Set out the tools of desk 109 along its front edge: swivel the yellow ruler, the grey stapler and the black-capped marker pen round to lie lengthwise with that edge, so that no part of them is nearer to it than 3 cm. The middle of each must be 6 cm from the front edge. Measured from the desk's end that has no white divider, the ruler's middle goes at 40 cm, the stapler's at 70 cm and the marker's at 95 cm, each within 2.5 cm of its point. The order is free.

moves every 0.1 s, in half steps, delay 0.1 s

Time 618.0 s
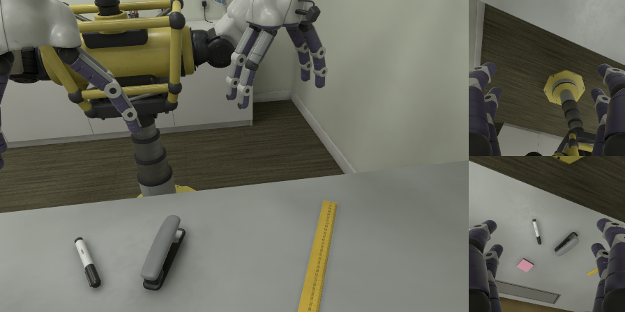C535 R419565366500600500588500548202t529383735i529616735m471616735r471384735e309508401 L524570428500600500412500452202t529617735i529383734m471383734r471617734e573486535

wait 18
Rt500501500i500499500m500499500r500501500 L501500498t500499500i500501500m500501500r500499500
Rt500512500i500488500m500488500r500512500 L502504492500502500500t500488500i500512500m500512500r500488500
L503508481500506500500t500488500i500512500m500512500r500488500
Rt500510499i500490499m500490499r500510499 L505516464500512500500t500490500i500511500m500511500r500489500
Rt500506499i500490499m500490499r500510499 L509522448500516500500t500494500i500511500m500511500r500489500
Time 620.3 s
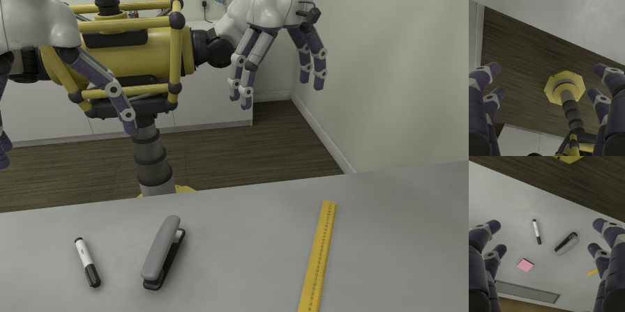C535 R419565366500600500588500548186t529394735i529606735m471606735r471394735e309508401 L524570426500600500411500454187t529606735i529394735m471394735r471606735e573486533

Rt500505500i500489500m500489500r500511500 L514528435500518500500t500495500i500511500m500511500r500489500
Rt500506500i500488500m500488500r500512500 L514532426498522499500t500495500i500511500m500511500r500489500
Rt500508500i500488500m500488500r500512500 L514536422498524499500t500493500i500511500m500511500r500489500
Rt500508500i500488500m500488500r500512500 L514536422497524501500t500492500i500511500m500511500r500489500
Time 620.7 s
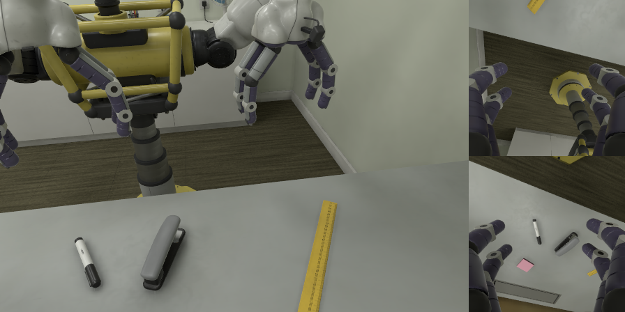C535 R419565366500600500588500548165t529402734i529592735m471592735r471408735e309508401 L527576413500600501406500467166t529598735i529407735m471407735r471593735e572487520

Rt500508500i500488500m500488500r500512500 L516536422496522500500t500492500i500511500m500511500r500489500
Rt500508500i500488500m500488500r500512500 L516536422496522500500t500491500i500511500m500511500r500489500
Rt500509500i500488500m500488500r500512500 L514536422496522500500t500491500i500512500m500512500r500488500
Rt500510500i500488500m500488500r500512500 L514538422495522497500t500491500i500512500m500512500r500488500
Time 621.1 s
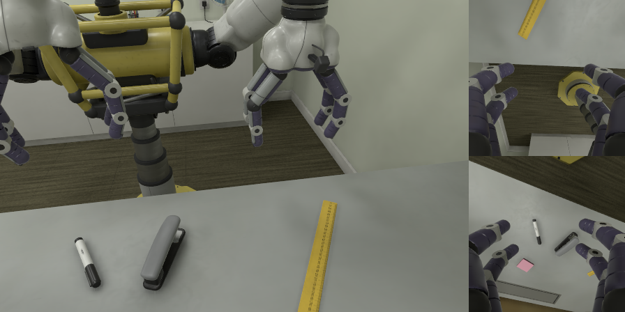C535 R419565366500600500588500548138t529413734i529577734m471577734r471423734e309508401 L530584396499600502401500485140t529587735i529421735m471421735r471579735e571490504

Rt500510500i500488500m500488500r500512500 L514538422495522497500t500491500i500512500m500512500r500488500
Rt500510500i500488500m500488500r500512500 L514540422494524499500t500490500i500512500m500512500r500488500
Rt500510500i500488500m500488500r500512500 L516542422496524500500t500490500i500512500m500512500r500488500
Rt500511500i500488500m500488500r500512500 L514542426496522500500t500491500i500512500m500512500r500488500e504546441
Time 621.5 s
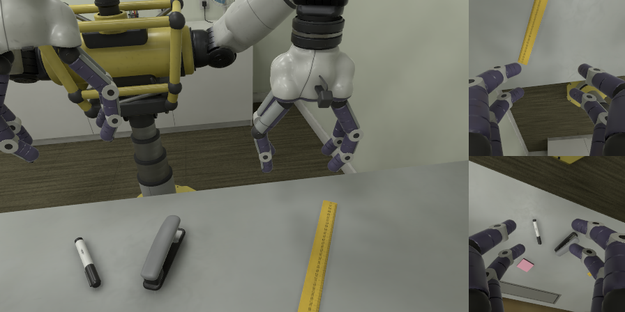C535 R419565366500600500588500548110t529426734i529562734m471562734r471438734e309507401 L533592378500600502400499503113t529575735i529437735m471437735r471563735e568495489

Rt500512500i500488495m500488495r500512495 L512544425495522497500t500489499i500512497m500512497r500488497e511560440
Rt500512500i500488487m500488487r500512487 L516550427495520497500t500488500i500512490m500512490r500488490
Rt500512500i500486477m500486477r500514477 L515552429496520500500t500488500i500511485m500511485r500489485
Rt500512495i500489482m500489482r500511482 L513552432496520500500t500488499i500510480m500510480r500490480
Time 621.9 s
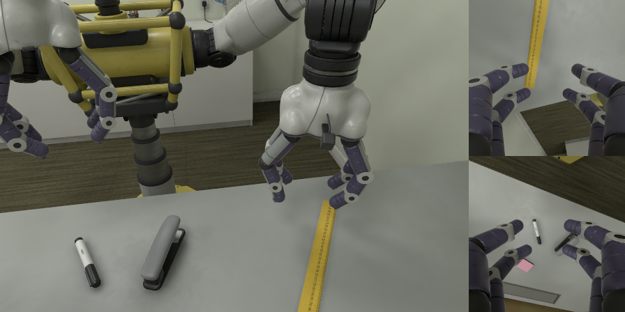C535 R419565366500600500588500548077t529442734i529545728m471545728r471455728e309508401 L536602363500600502402499520082t529560734i529453730m471453730r471547730e567505474

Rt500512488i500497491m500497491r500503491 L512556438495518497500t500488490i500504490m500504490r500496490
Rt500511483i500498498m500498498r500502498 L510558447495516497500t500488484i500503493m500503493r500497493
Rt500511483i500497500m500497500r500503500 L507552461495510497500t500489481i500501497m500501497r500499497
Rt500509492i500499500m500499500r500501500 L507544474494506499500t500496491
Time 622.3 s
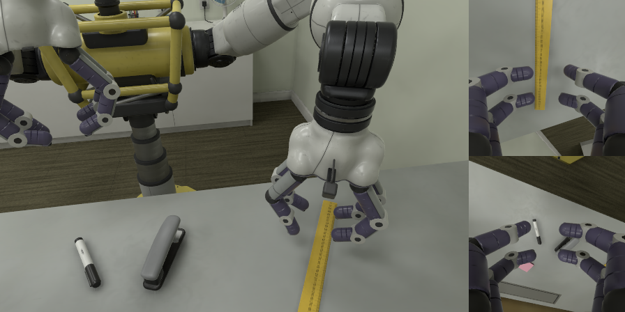C535 R419565366500600500588500548051t529459722i529535711m471535711r471465711e309508401 L538614349499600502406499534055t529543724i529463713m471463713r471537713e563513462

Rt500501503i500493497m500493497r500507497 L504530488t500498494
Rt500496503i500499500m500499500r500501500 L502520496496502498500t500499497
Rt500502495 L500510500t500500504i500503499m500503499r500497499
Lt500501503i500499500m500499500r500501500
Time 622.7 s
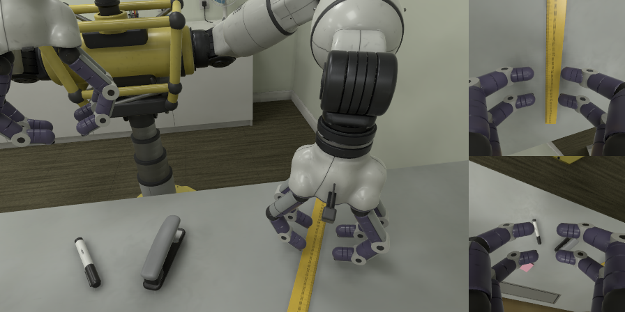C535 R419565366500600500588500548040t529464717i529530709m471530709r471470709e309508401 L539621346500600501407500537048t529537712i529464710m471464710r471536710e562517459

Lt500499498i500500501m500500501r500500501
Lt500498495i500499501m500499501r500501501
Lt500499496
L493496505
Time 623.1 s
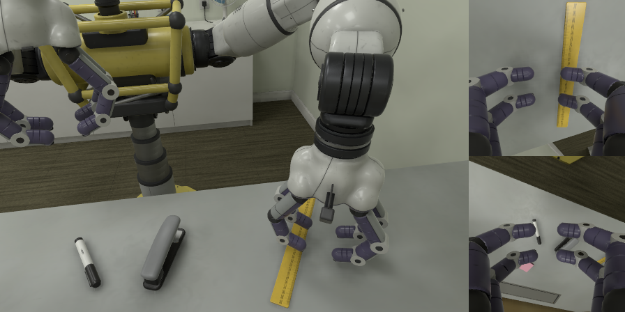C535 R419565366500600500588500548038t529468710i529532710m471532710r471468710e309508401 L539622346500600500407500537047t529537712i529464711m471464711r471536711e563516460

L482492513
L466492525500498500500e508490515
L458498532
L461512532
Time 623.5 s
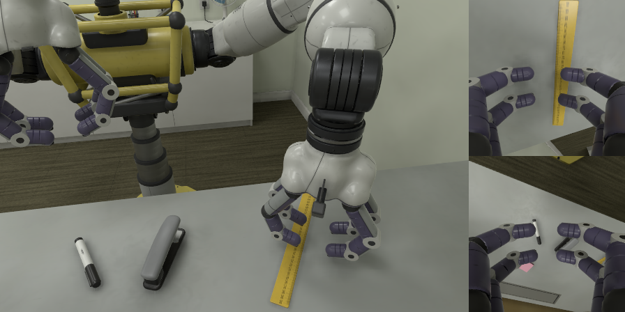C535 R419565366500600500588500548038t529468710i529532710m471532710r471468710e309508401 L535621349501600500407501537047t529537710i529464711m471464711r471536711e563515461

L469524524
L484534514
L495532504
L500522500
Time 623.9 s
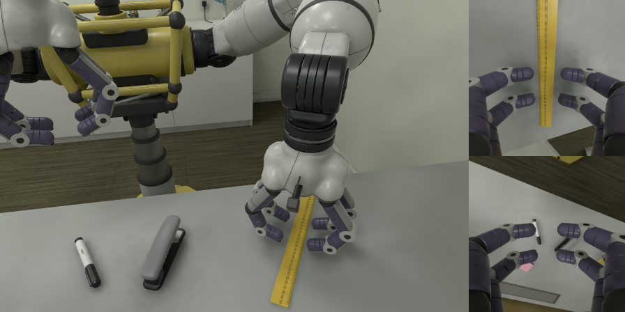C535 R419565366500600500588500548038t529468710i529532710m471532710r471468710e309508401 L529625354501600499407501536047t529537711i529464711m471464711r471536711e564514463

L500514500
L500506500
L500502500
hold
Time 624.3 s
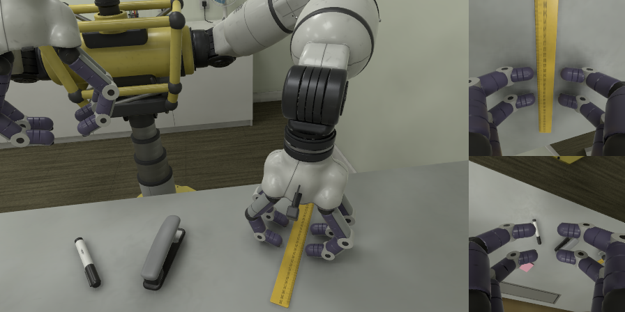C535 R419565366500600500588500548038t529468710i529532710m471532710r471468710e309508401 L529629354500600500407500537047t529537711i529464711m471464711r471536711e564515462

hold
L500502500
L500504500
Lr500501500
Li500500499
hold
L500504500i500499500m500499500r500501500
Lt500494500i500505500m500506500r500494500
Lt500488500i500511500m500512500r500488500
Lt500489500i500512500m500512500r500488500
Lt500492500i500511500m500510500r500489500
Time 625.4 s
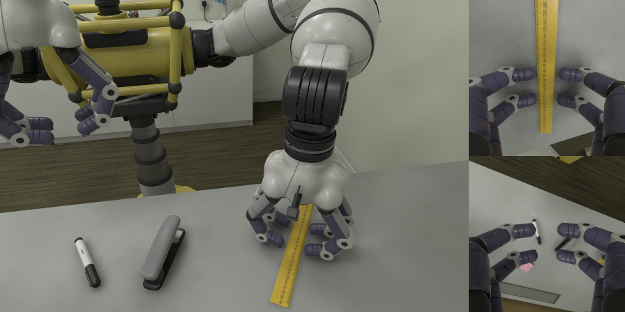C535 R419565366500600500588500548038t529468710i529532710m471532710r471468710e309508401 L529629354500600500407500537035t529530710i529469710m471470710r471531710e564515462

Lt500499500i500505500m500500501r500495500
Lt500504499i500502498m500502498r500498498
Lt500502497i500505496m500506496r500495496
Lt500499497i500508495m500509495r500492495
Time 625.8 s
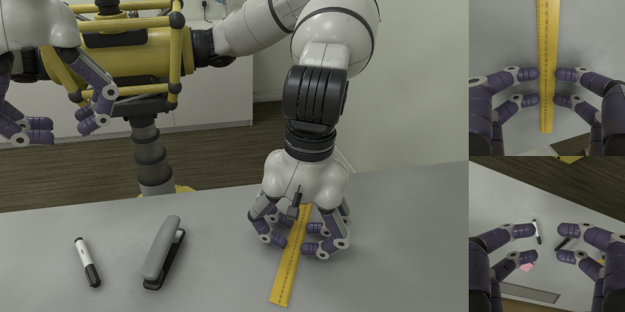C535 R419565366500600500588500548038t529468710i529532710m471532710r471468710e309508401 L529629354500600500407500536026t529526711i529475711m471474711r471525711e564515462

Lm500509496r500491496
Lt500498499i500507497
L500500500
L500492500
L500482500
L500472500
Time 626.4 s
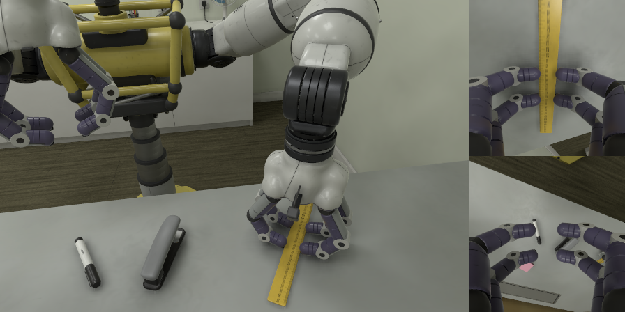C535 R419565366500600500588500548038t529468710i529532710m471532710r471468710e309508401 L529628354500600500407500537026t529527709i529476710m471475710r471526710e564515462

L500472500
L500484500
hold
hold
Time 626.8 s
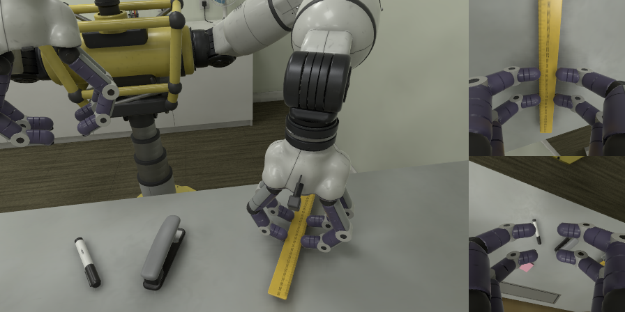C535 R419565366500600500588500548038t529468710i529532710m471532710r471468710e309508401 L529623354500600500407500537026t529528709i529476710m471475710r471526711e564513464

hold
L506496505500504500500
L517494516500512500500
L532490530500522500500
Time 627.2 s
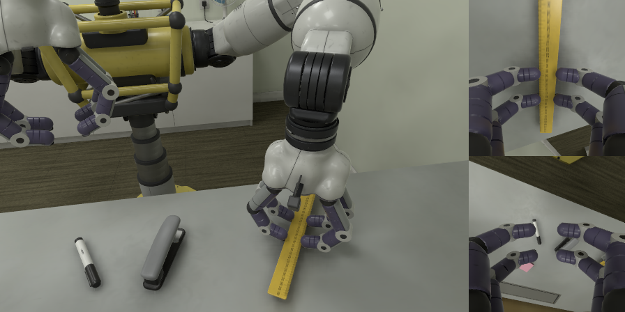C535 R419565366500600500588500548038t529468710i529532710m471532710r471468710e309508401 L529623354500600500407500538026t529528709i529476710m471475710r471526711e564513464

L542488545500532500500
L551488554500540500500e555518558
L555492558502544501500
L562496559502546501500
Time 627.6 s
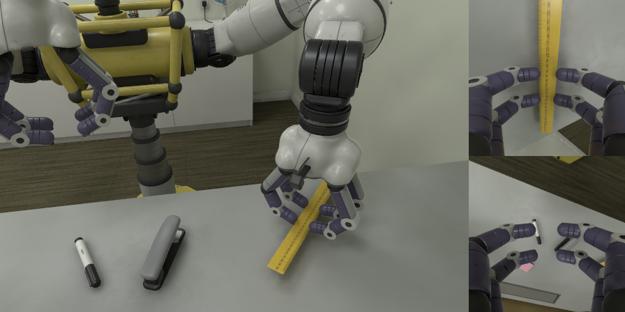C535 R419565366500600500588500548038t529468710i529532710m471532710r471468710e309508401 L537621363501600499418501558026t529528709i529476710m471475710r471526711e573514474

L561498561504546502500
L561500561504544500500
L560504558503542499500
L558508557503542499500r500490495
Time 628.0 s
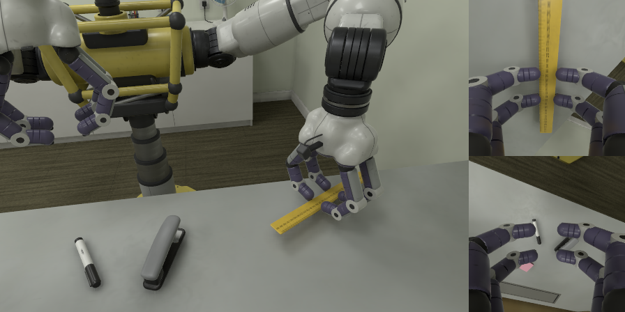C535 R419565366500600500588500548038t529468710i529532710m471532710r471468710e309508401 L550620376500600499444501583026t529528709i529476710m471475710r471526711e585520489

L555512554503540499500
L548518550503536499500
L541520542503530499500e526532536
L532522530504522497500e517526523
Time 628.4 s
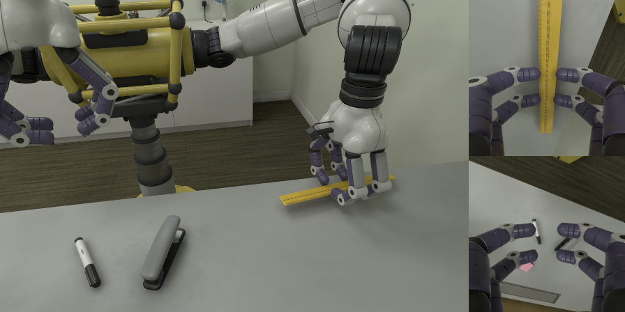C535 R419565366500600500588500548038t529468710i529532710m471532710r471468710e309508401 L563623389499600498475502597026t529528709i529476710m471475710r471526711e595529505

L523526521504516497500
L511522513503508499500
L506516505t500498499i500505498m500506497r500492496
L502508501503500499500t500499500i500502499m500502499r500497499
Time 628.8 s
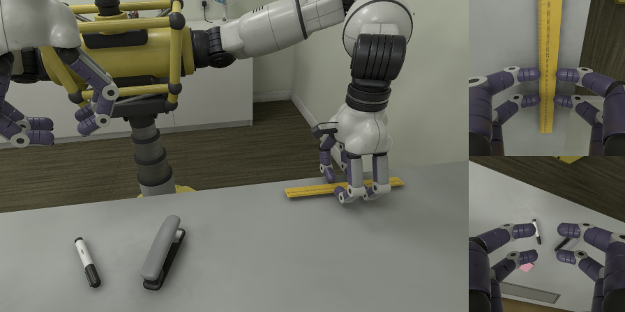C535 R419565366500600500588500548038t529468710i529532710m471532710r471468710e309508401 L567627393500600499485501599026t529528709i529476710m471475710r471526711e597532507

Lt500501500i500499500m500499500r500501500
Lt500504500i500497500m500497500r500503500
Lt500506500i500494500m500494500r500506500
Li500492500m500492500r500507500
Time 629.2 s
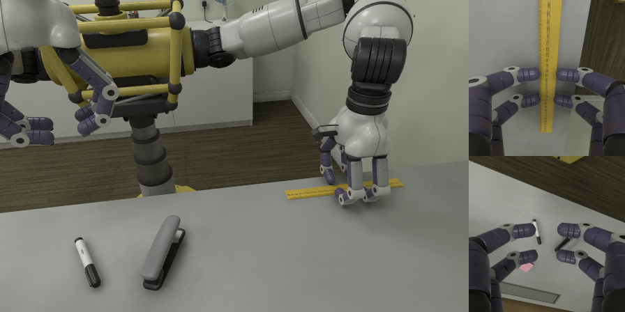C535 R419565366500600500588500548038t529468710i529532710m471532710r471468710e309508401 L567628393500600500486500599029t529529709i529475710m471474710r471527711e597532506

Lt500502501i500494501
Li500496501r500502500
hold
hold
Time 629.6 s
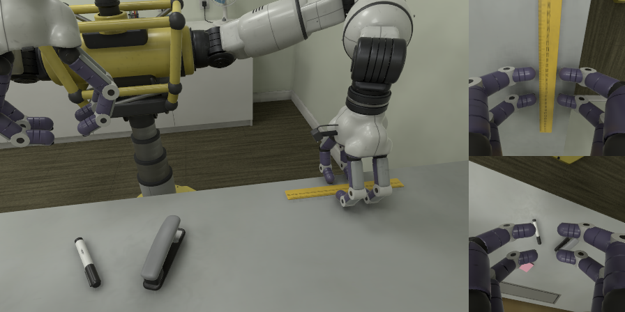C535 R419565366500600500588500548038t529468710i529532710m471532710r471468710e309508401 L567628393500600500485500599041t529534710i529467710m471467710r471534711e597532506

R500512491500498500500 L500488500t500504501i500496501m500496501r500504501
R501526480500496500500 L500472500
R500550466500494500500 L500448500m500497501r500503501
R500568453500492500500 L500430500m500499501
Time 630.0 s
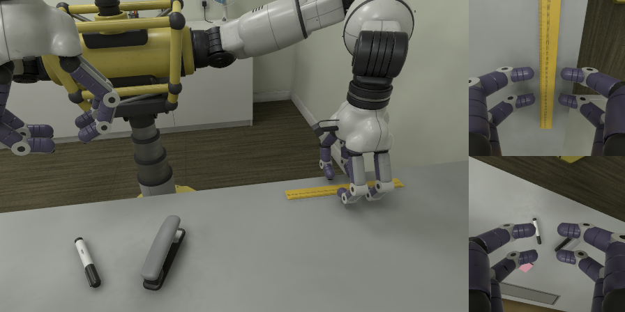C535 R419569363500600500587500550038t529468710i529532710m471532710r471468710e310509400 L567624393500600500485500599048t529537711i529464711m471463711r471537711e596531507

R500584444500492500500 L500412500e492476503
R499590441498490499500 L500404500t500501505i500494512m500494512r500506512
R500594444498490499500 L500400500t500509518i500488520m500488520r500512520
R501598446498492499500 L498398499t500523521i500483516m500483516r500517516
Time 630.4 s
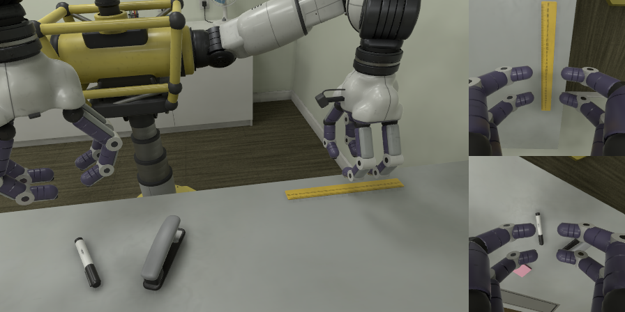C535 R419590350499600501582500557038t529468710i529532710m471532710r471468710e312522393 L567602393499600499485501599060t529541720i529455724m471455724r471545725e594524509

R500598453496494498500 L501410498t500520514i500483510m500483510r500517510
R501596460496494498500 L502422501t500514506i500488505m500488505r500512505e484472492
R499588472496494498500 L500440500t500503500r500507502
R500574482 L498466499t500502500
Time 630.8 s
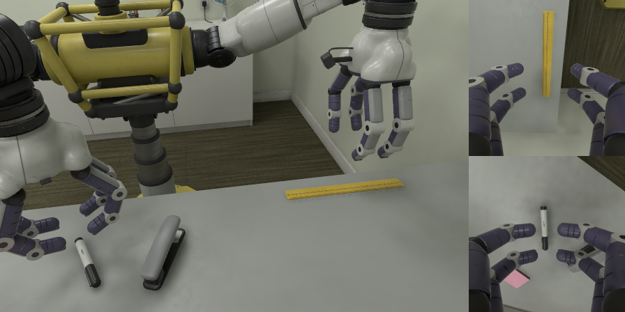C535 R419609342500600502580499561038t529468710i529532710m471532710r471468710e313531390 L567586393499600499485501599098t529562735i529439734m471438734r471562735e592518508

R502554492 L500486500i500499500
R500532496 Lt500501500
R500514500
hold
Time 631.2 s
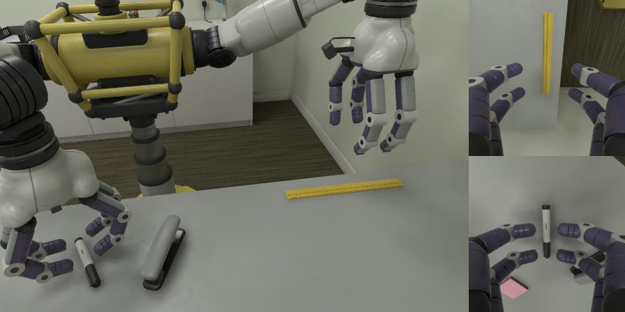C535 R419619340500600501579500561038t529468710i529532710m471532710r471468710e312537388 L567583393500600500485500599100t529563735i529437735m471437735r471563734e590516508

hold
hold
R501512498
R501526498
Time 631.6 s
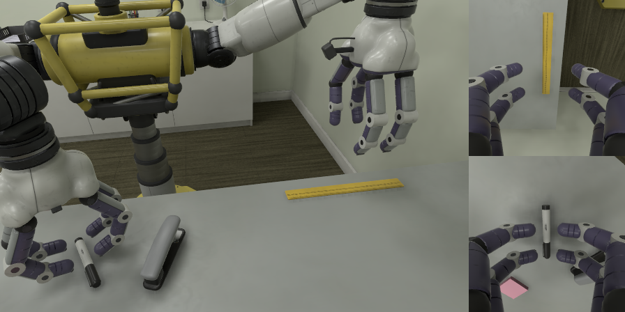C535 R419619340500600500579500561038t529468710i529532710m471532710r471468710e311537388 L567583393500600500485500599100t529563735i529437735m471437735r471563734e590516507

R501538498
R500538500
R500528500
R498518499
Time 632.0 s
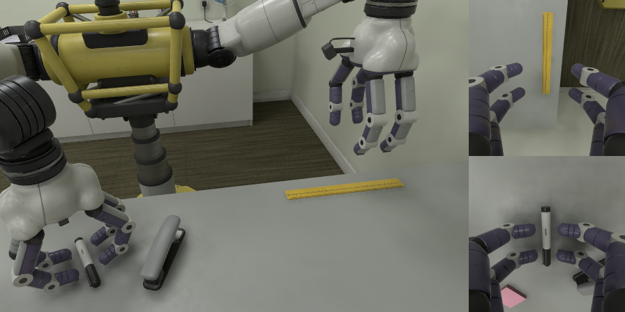C535 R419627340500600500579500561038t529468710i529532710m471532710r471468710e311541387 L567583393500600500485500599100t529563735i529437735m471437735r471563734e590516507

R500508500
hold
R500500500
hold
Rt500506500i500494500m500494500r500506500
Rt500512500i500488500m500488500r500512500
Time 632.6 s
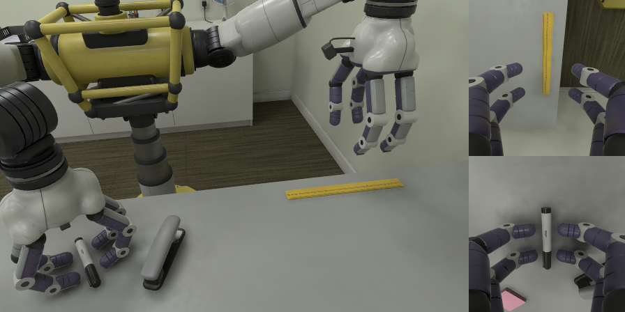C535 R419628340500600500579500561038t529468710i529532710m471532710r471468710e311542386 L567583393500600500485500599100t529563735i529437735m471437735r471563734e590516507

Rt500511500i500488500m500488500r500512500
Rt500508500i500490500m500490500r500510500
Rt500505500i500495500m500499500r500501500
Rt500495499i500499499m500498498r500502498
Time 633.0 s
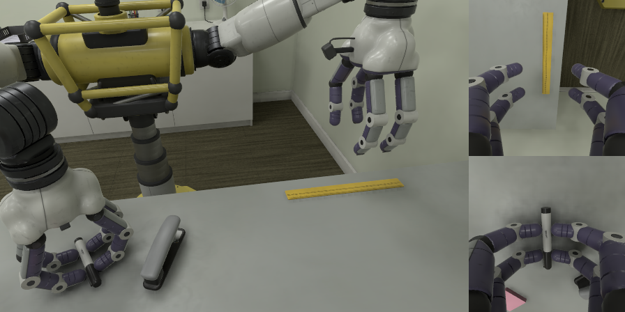C535 R419628340500600500579500561013t529480711i529519711m471520711r471480711e311542386 L567583393500600500485500599100t529563735i529437735m471437735r471563734e590516507

Rt500496498i500497497m500495497r500505497
Rt500499498i500495496m500492496r500508496
R500498500i500495497
R500492500
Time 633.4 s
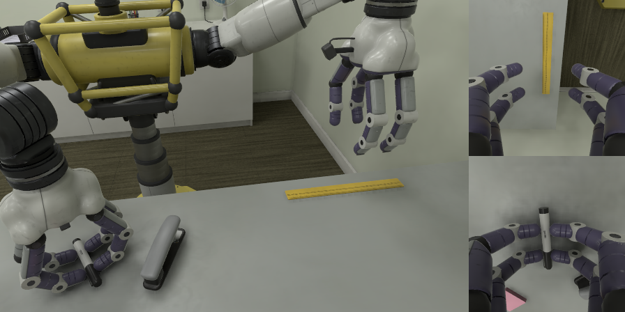C535 R419628340500600500579500561013t529478709i529516709m471520710r471480711e311542386 L567583393500600500485500599100t529563735i529437735m471437735r471563734e590516507

R500486500
R500478500i500498499
R500474500
R500482500
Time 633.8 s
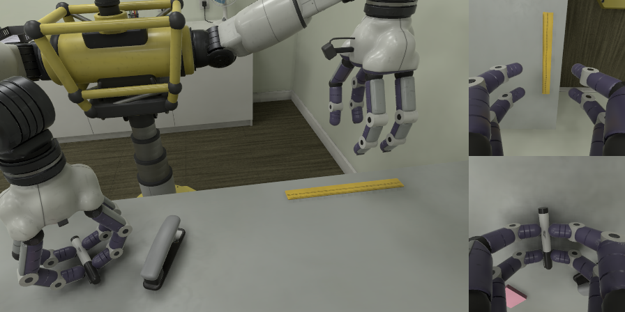C535 R419625340500600500579500561012t529478709i529515708m471520710r471480710e311541387 L567583393500600500485500599100t529563735i529437735m471437735r471563734e590516507

hold
hold
hold
hold
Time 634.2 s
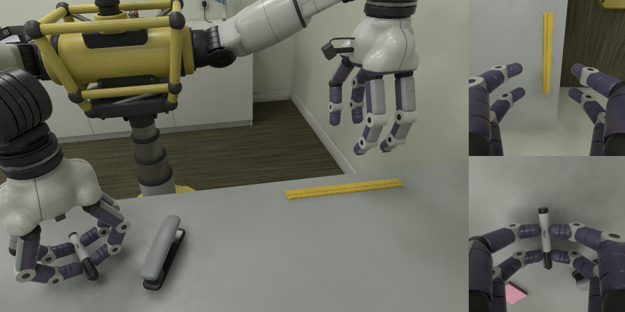C535 R419623340500600500579500561012t529478709i529515708m471520710r471480710e311540387 L567583393500600500485500599100t529563735i529437735m471437735r471563734e590516507

R503498508500494500500
R507496517500484500500
R511492531500474500500t500501499
R515490544500464500500
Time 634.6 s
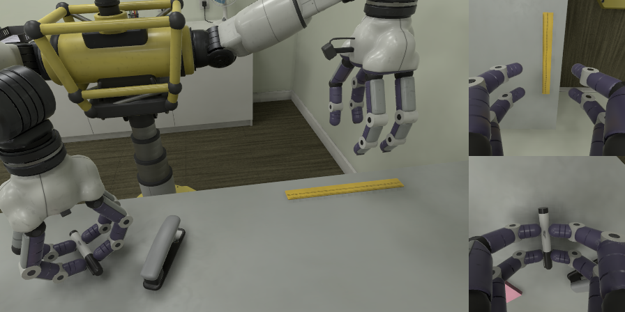C535 R420623342500600500574500567012t529478709i529515708m471520710r471480710e311540387 L567583393500600500485500599100t529563735i529437735m471437735r471563734e590516507

R517492554500456500500
R518494561500452500500
R519498562502450501500
R520500560502450501500
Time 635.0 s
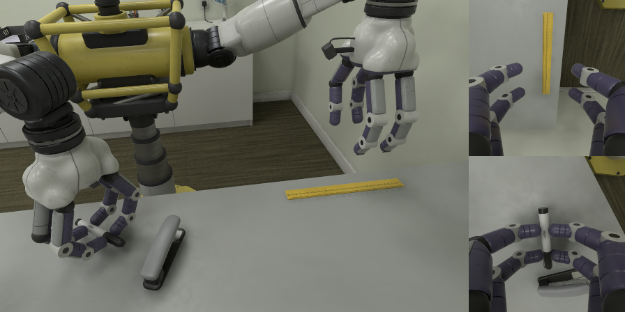C535 R424621354500600499547501588011t529478709i529515708m471520710r471480710e310539387 L567583393500600500485500599100t529563735i529437735m471437735r471563734e590516507

R519504559502452501500
R518508557502456501500e509500500
R516512551504460502500
R516514542504466500500
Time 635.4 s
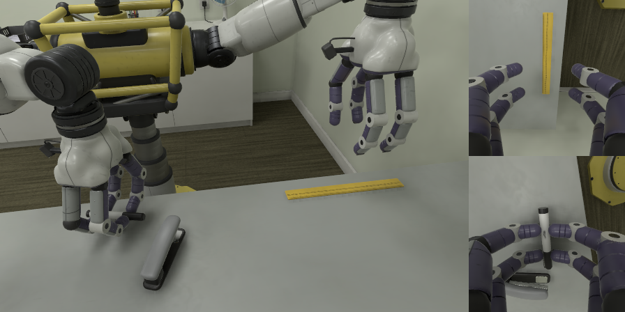C535 R428622367500600499513501599011t529478709i529515708m471520710r471480710e311539387 L567583393500600500485500599100t529563735i529437735m471437735r471563734e590516507

R512520533503472499500
R508524524503480499500
R505522516503488499500
R501516507i500499500m500495498r500506498
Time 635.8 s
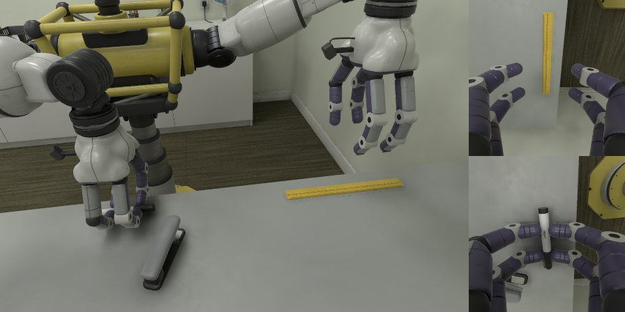C535 R430627374500600500493500600011t529478709i529515708m471520710r471480710e313542387 L567583393500600500485500599100t529563735i529437735m471437735r471563734e590516507

R499508502500498500500m500498499r500502499
R500502500500500500500t500499500i500501500m500501500r500499500
Rt500496500i500503500m500503500r500497500
Rt500494500i500505500m500505500r500495500
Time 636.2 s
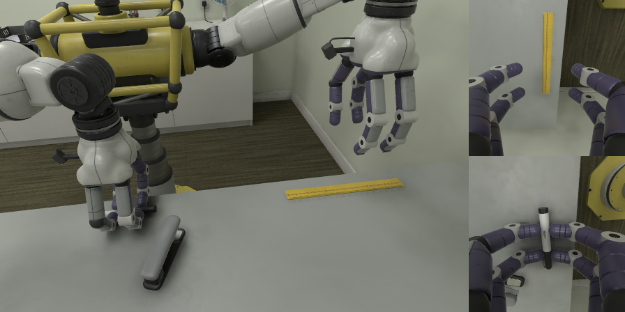C535 R430628374500600500492500600013t529478709i529516709m471521711r471479711e313542386 L567583393500600500485500599100t529563735i529437735m471437735r471563734e590516507

Rt500494501i500511501m500509500r500492500
Rt500497501m500506500r500494500
Rt500499501i500507501
Ri500503501
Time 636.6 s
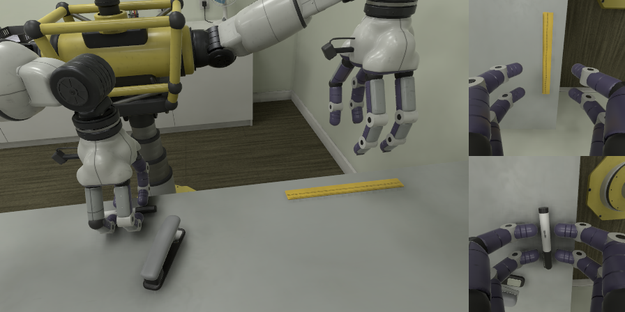C535 R430628374500600500492500600030t529471710i529527710m471529711r471471711e313542386 L567583393500600500485500599100t529563735i529437735m471437735r471563734e590516507

hold
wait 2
R500486500t500492502i500509502m500509501r500492501
R500470500
R502444496500496500500i500507501
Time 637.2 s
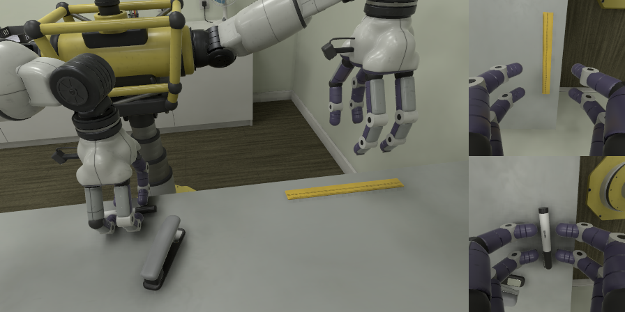C535 R430627374500600500492500600036t529469711i529530711m471531711r471469711e313542387 L567583393500600500485500599100t529563735i529437735m471437735r471563734e590516507

R510428489499488497500t500498500
R522426475497470496500
R536434462497456494500
R545448453497446492500
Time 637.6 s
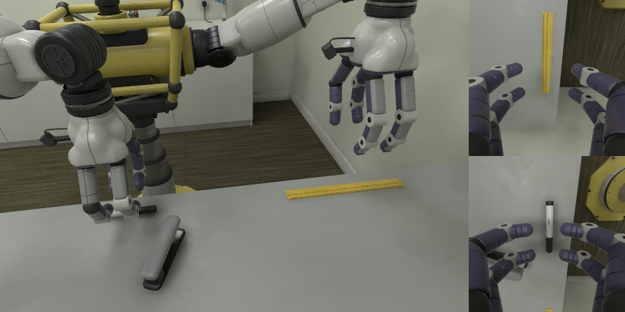C535 R432613372502600499482501598049t529463712i529537712m471537712r471463712e314537388 L567583393500600500485500599100t529563735i529437735m471437735r471563734e590516507

R545468453497444492500
R547478450497442489500
R547486450495444488500
R545490449495444488500
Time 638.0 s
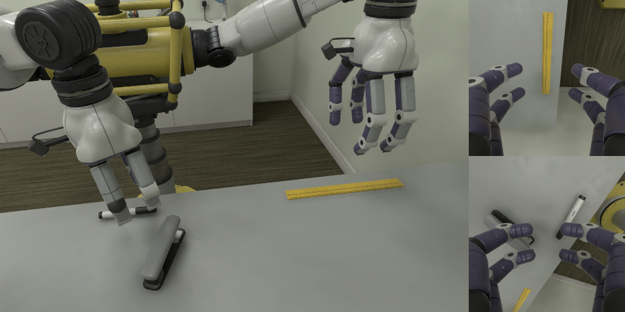C535 R442604361508600502442503582049t529463712i529537712m471537712r471463712e322539388 L567583393500600500485500599100t529563735i529437735m471437735r471563734e590516507

R547496450498444487500
R547500450499446488500
R547508450499446488500
R540512458498454490500
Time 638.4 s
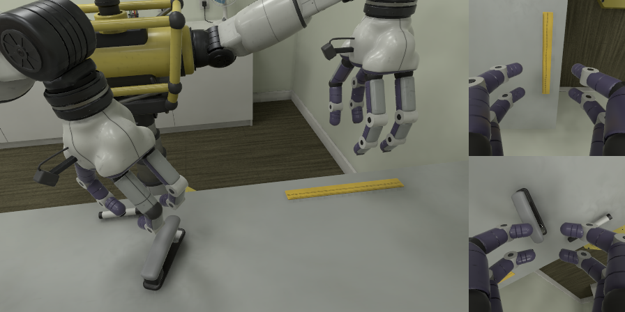C535 R452603351515599509414508550049t529463712i529537712m471537712r471463712e334544389 L567583393500600500485500599100t529563735i529437735m471437735r471563734e590516507

R534516466497464492500
R523518478496476495500
R514518487495486497500
hold
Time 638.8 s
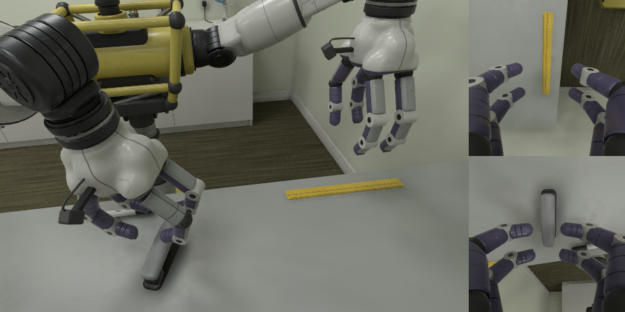C535 R459605344517597516403513522049t529463712i529537712m471537712r471463712e348548392 L567583393500600500485500599100t529563735i529437735m471437735r471563734e590516507

R502504496
hold
hold
R500512500
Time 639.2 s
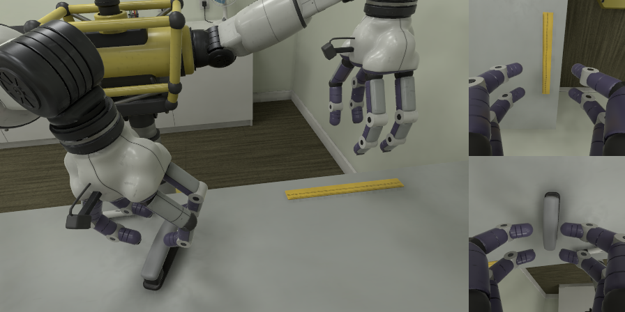C535 R460607343517598514403514520049t529463712i529537712m471537712r471463712e348549392 L567583393500600500485500599100t529563735i529437735m471437735r471563734e590516507

R500524500
R500538500
R500546500
R499544502
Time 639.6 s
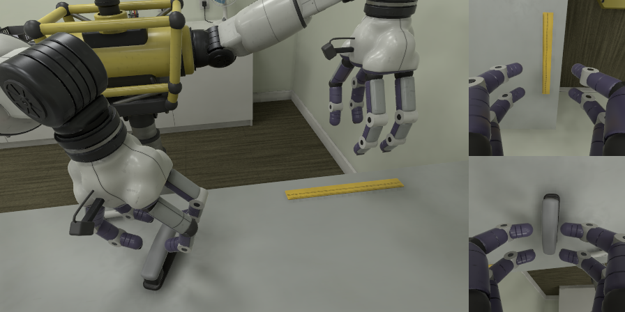C535 R460611343517598514403514520049t529463712i529537712m471537712r471463712e347551391 L567583393500600500485500599100t529563735i529437735m471437735r471563734e590516507

R500534500
R502522501
R500514500
hold
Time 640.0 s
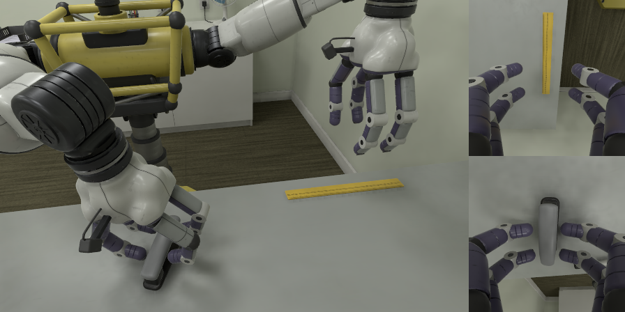C535 R460619344517598514403514520049t529463712i529537712m471537712r471463712e345556390 L567583393500600500485500599100t529563735i529437735m471437735r471563734e590516508

hold
hold
R500500500
Rt500506499i500494499m500494499r500505499
Rt500512499i500488499m500488499r500511499
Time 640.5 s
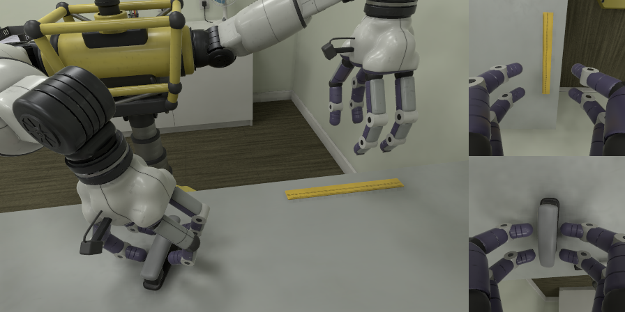C535 R460620343517598514403514520049t529463712i529537712m471537712r471463712e345556390 L567583393500600500485500599100t529563735i529437735m471437735r471563734e590516507

Rt500513499
Rm500494499
Rt500496499i500496498r500503498
Rt500499497i500491495m500492496r500508496
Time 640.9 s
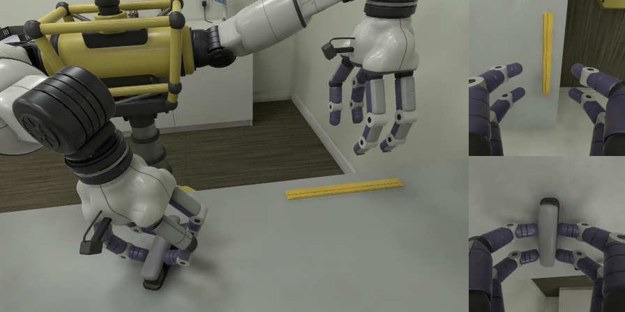C535 R460620343517598514403514520031t529473712i529530712m471529712r471471712e345556390 L567583393500600500485500599100t529563735i529437735m471437735r471563734e590516507

Rt500503496i500486493m500487494r500512494
Rt500507496m500487493r500514493
hold
R500492500t500506497m500489495
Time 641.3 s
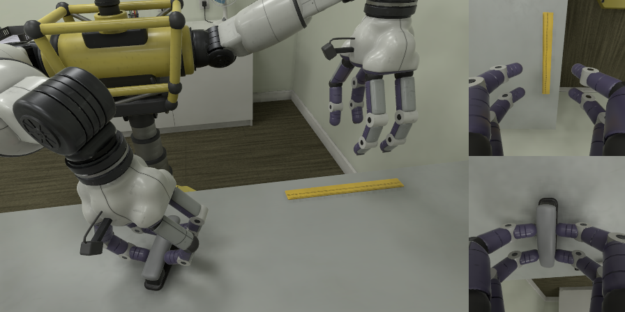C535 R460620343517598514403514520031t529471710i529527710m471527710r471471710e345556390 L567583393500600500485500599100t529563735i529437735m471437735r471563734e590516507

R500486500
R500476500
R500472500
R500480500
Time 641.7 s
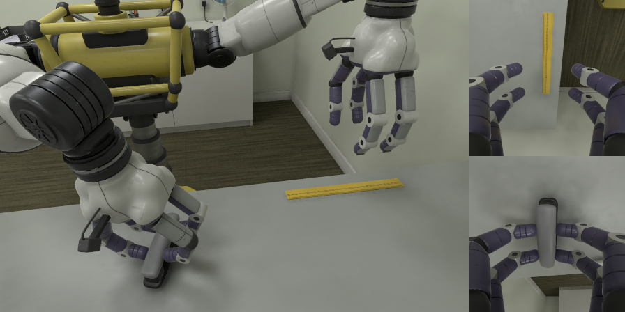C535 R460617343517598514403514520030t529471709i529527710m471527710r471471710e345555390 L567583393500600500485500599100t529563735i529437735m471437735r471563734e590516507

hold
R502500501
hold
hold
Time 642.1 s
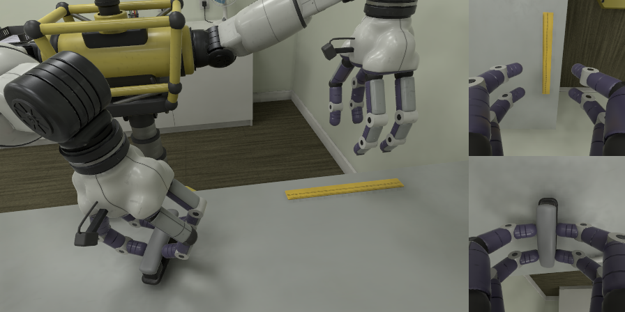C535 R460615343517598514403514520030t529471709i529527710m471527710r471471710e346553391 L567583393500600500485500599100t529563735i529437735m471437735r471563734e590516507

hold
R505496507500506500500
R513494518500516500500
R526488532500528500500
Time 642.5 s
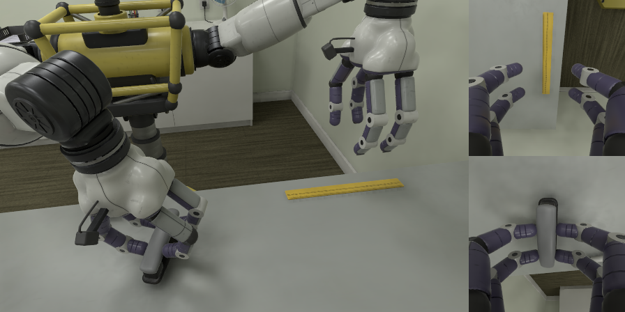C535 R460615344517598514403514522030t529471709i529527710m471527710r471471710e345553391 L567583393500600500485500599100t529563735i529437735m471437735r471563734e590516507

R536486544500538500500
R543486552500546500500
R546488558500550500500 L500500500
R546492558501550498500
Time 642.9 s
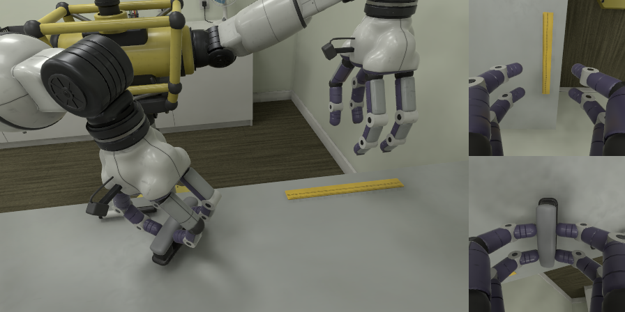C535 R468613353520598508413514548030t529471709i529527710m471527710r471471710e344551391 L567583393500600500485500599100t529563735i529437735m471437735r471563734e590516507

R546496558501550498500
R547498556501550498500
R547500556501550498500
R548504559503548499500
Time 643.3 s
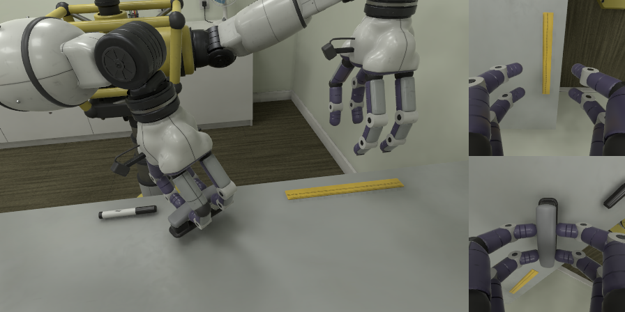C535 R478612365522598499439514578030t529471709i529527710m471527710r471471710e346546392 L567583393500600500485500599100t529563735i529437735m471437735r471563734e590516507

R545508557503546499500
R541512551501542498500
R536516544500538500500e530482520
R529520535501530498500t500505498m500488494
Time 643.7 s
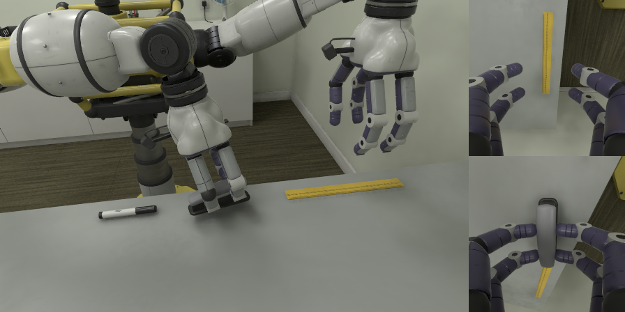C535 R488614376520598492471514595030t529471709i529527710m471527710r471472710e354542396 L567583393500600500485500599100t529563735i529437735m471437735r471563734e590516507

R523522525501520498500
R510522514500510500500
R503518506500504500500t500504498i500491496m500491496r500510496
R501508503t500501500i500497499m500497499r500504499
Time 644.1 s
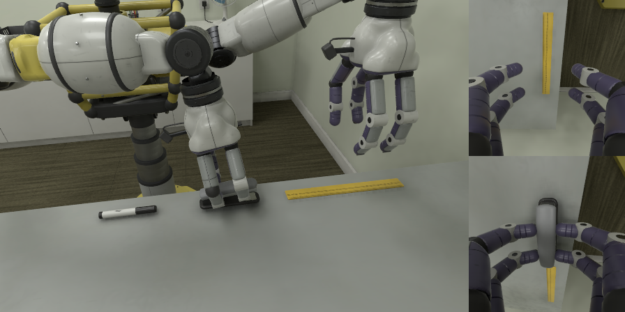C535 R493619382518598488488514598030t529471710i529527710m471527710r471471710e359541399 L567583393500600500485500599100t529563735i529437735m471437735r471563734e590516507

R500502500503500499500t500499500i500501500m500501500r500499500
Rt500497500i500503500m500503500r500497500
Rt500495500i500505500m500505500r500496500
Rt500493501i500509500m500509500r500493500
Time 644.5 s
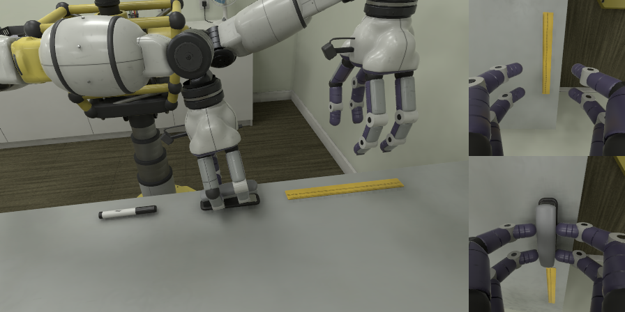C535 R493620382519598489489514598034t529469710i529529711m471529710r471469711e359541399 L567583393500600500485500599100t529563735i529437735m471437735r471563734e590516507

Rt500496500i500506500m500506500r500495500
Rt500499500
hold
hold
R500488500t500499501i500501501m500501501r500499501
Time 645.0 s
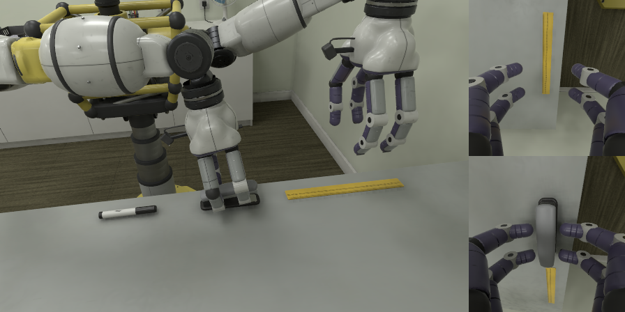C535 R493620382519598489489513598047t529464710i529536711m471536710r471463711e359542399 L567583393500600500485500599100t529563735i529437735m471437735r471563734e590516507

R498470499
R496444498
R490424497501500503500t500499505i500506512m500506512r500494512
R472414492503500506500t500491518i500512520m500512520r500489520
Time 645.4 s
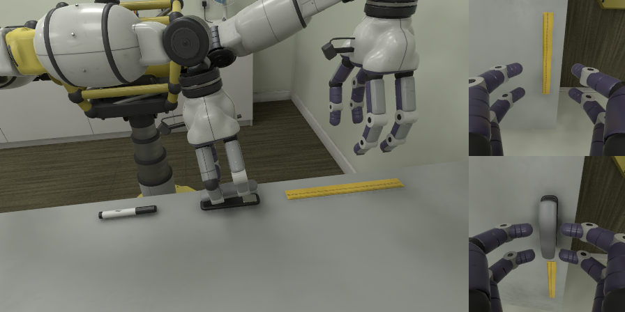C535 R492611382519598489489513598050t529462712i529537712m471537712r471462712e359539400 L567583393500600500485500599100t529563735i529437735m471437735r471563734e590516507

R451416490508502511500t500477521i500517516m500517516r500483516
R434420484508502515500i500517510m500517510r500483510
R428428483510500516500t500485506i500512505m500513505r500488505
R429438485511500517500t500497500
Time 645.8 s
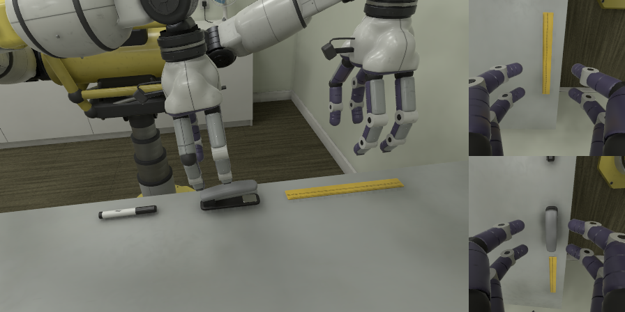C535 R479592379511599494489507599096t529439735i529560734m471560734r471439734e355528402 L567583393500600500485500599100t529563735i529437735m471437735r471563734e590516507

R431450484510502519500t500498500
R450464487508502515500i500501500
R468476492505500512500t500499500
R483492498
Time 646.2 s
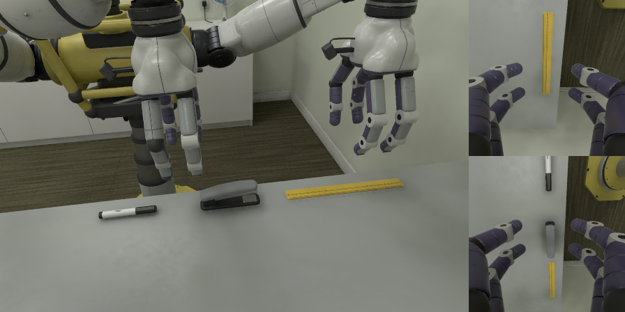C535 R467583377502600500489501599100t529437735i529563735m471563735r471437735e353524402 L567583393500600500485500599100t529563735i529437735m471437735r471563734e590516507

hold
hold
hold
hold
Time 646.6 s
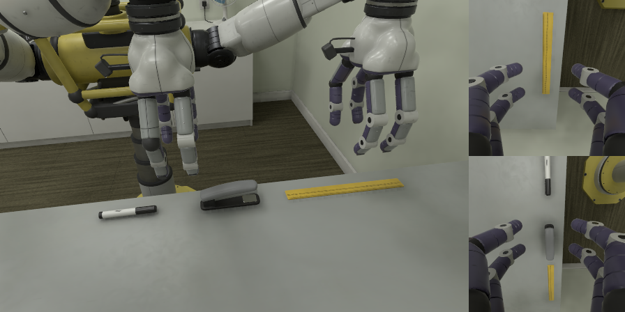C535 R466583377500600500489500599100t529437735i529563735m471563735r471437735e354524403 L567583393500600500485500599100t529563735i529437735m471437735r471563734e590516507

hold
hold
hold
hold
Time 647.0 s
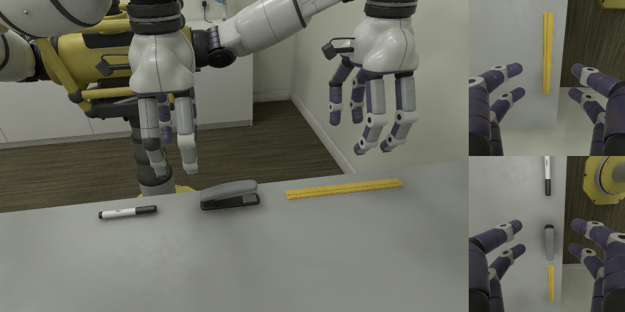C535 R466583377500600500489500599100t529437735i529563735m471563735r471437735e354524403 L567583393500600500485500599100t529563735i529437735m471437735r471563734e590516507

hold
hold
hold
hold
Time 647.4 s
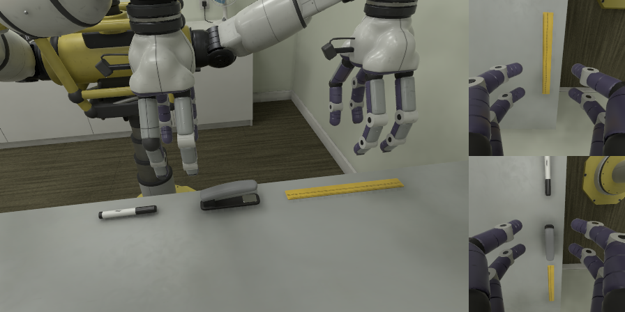C535 R466583377500600500489500599100t529437735i529563735m471563735r471437735e354524403 L567583393500600500485500599100t529563735i529437735m471437735r471563734e590516507

done
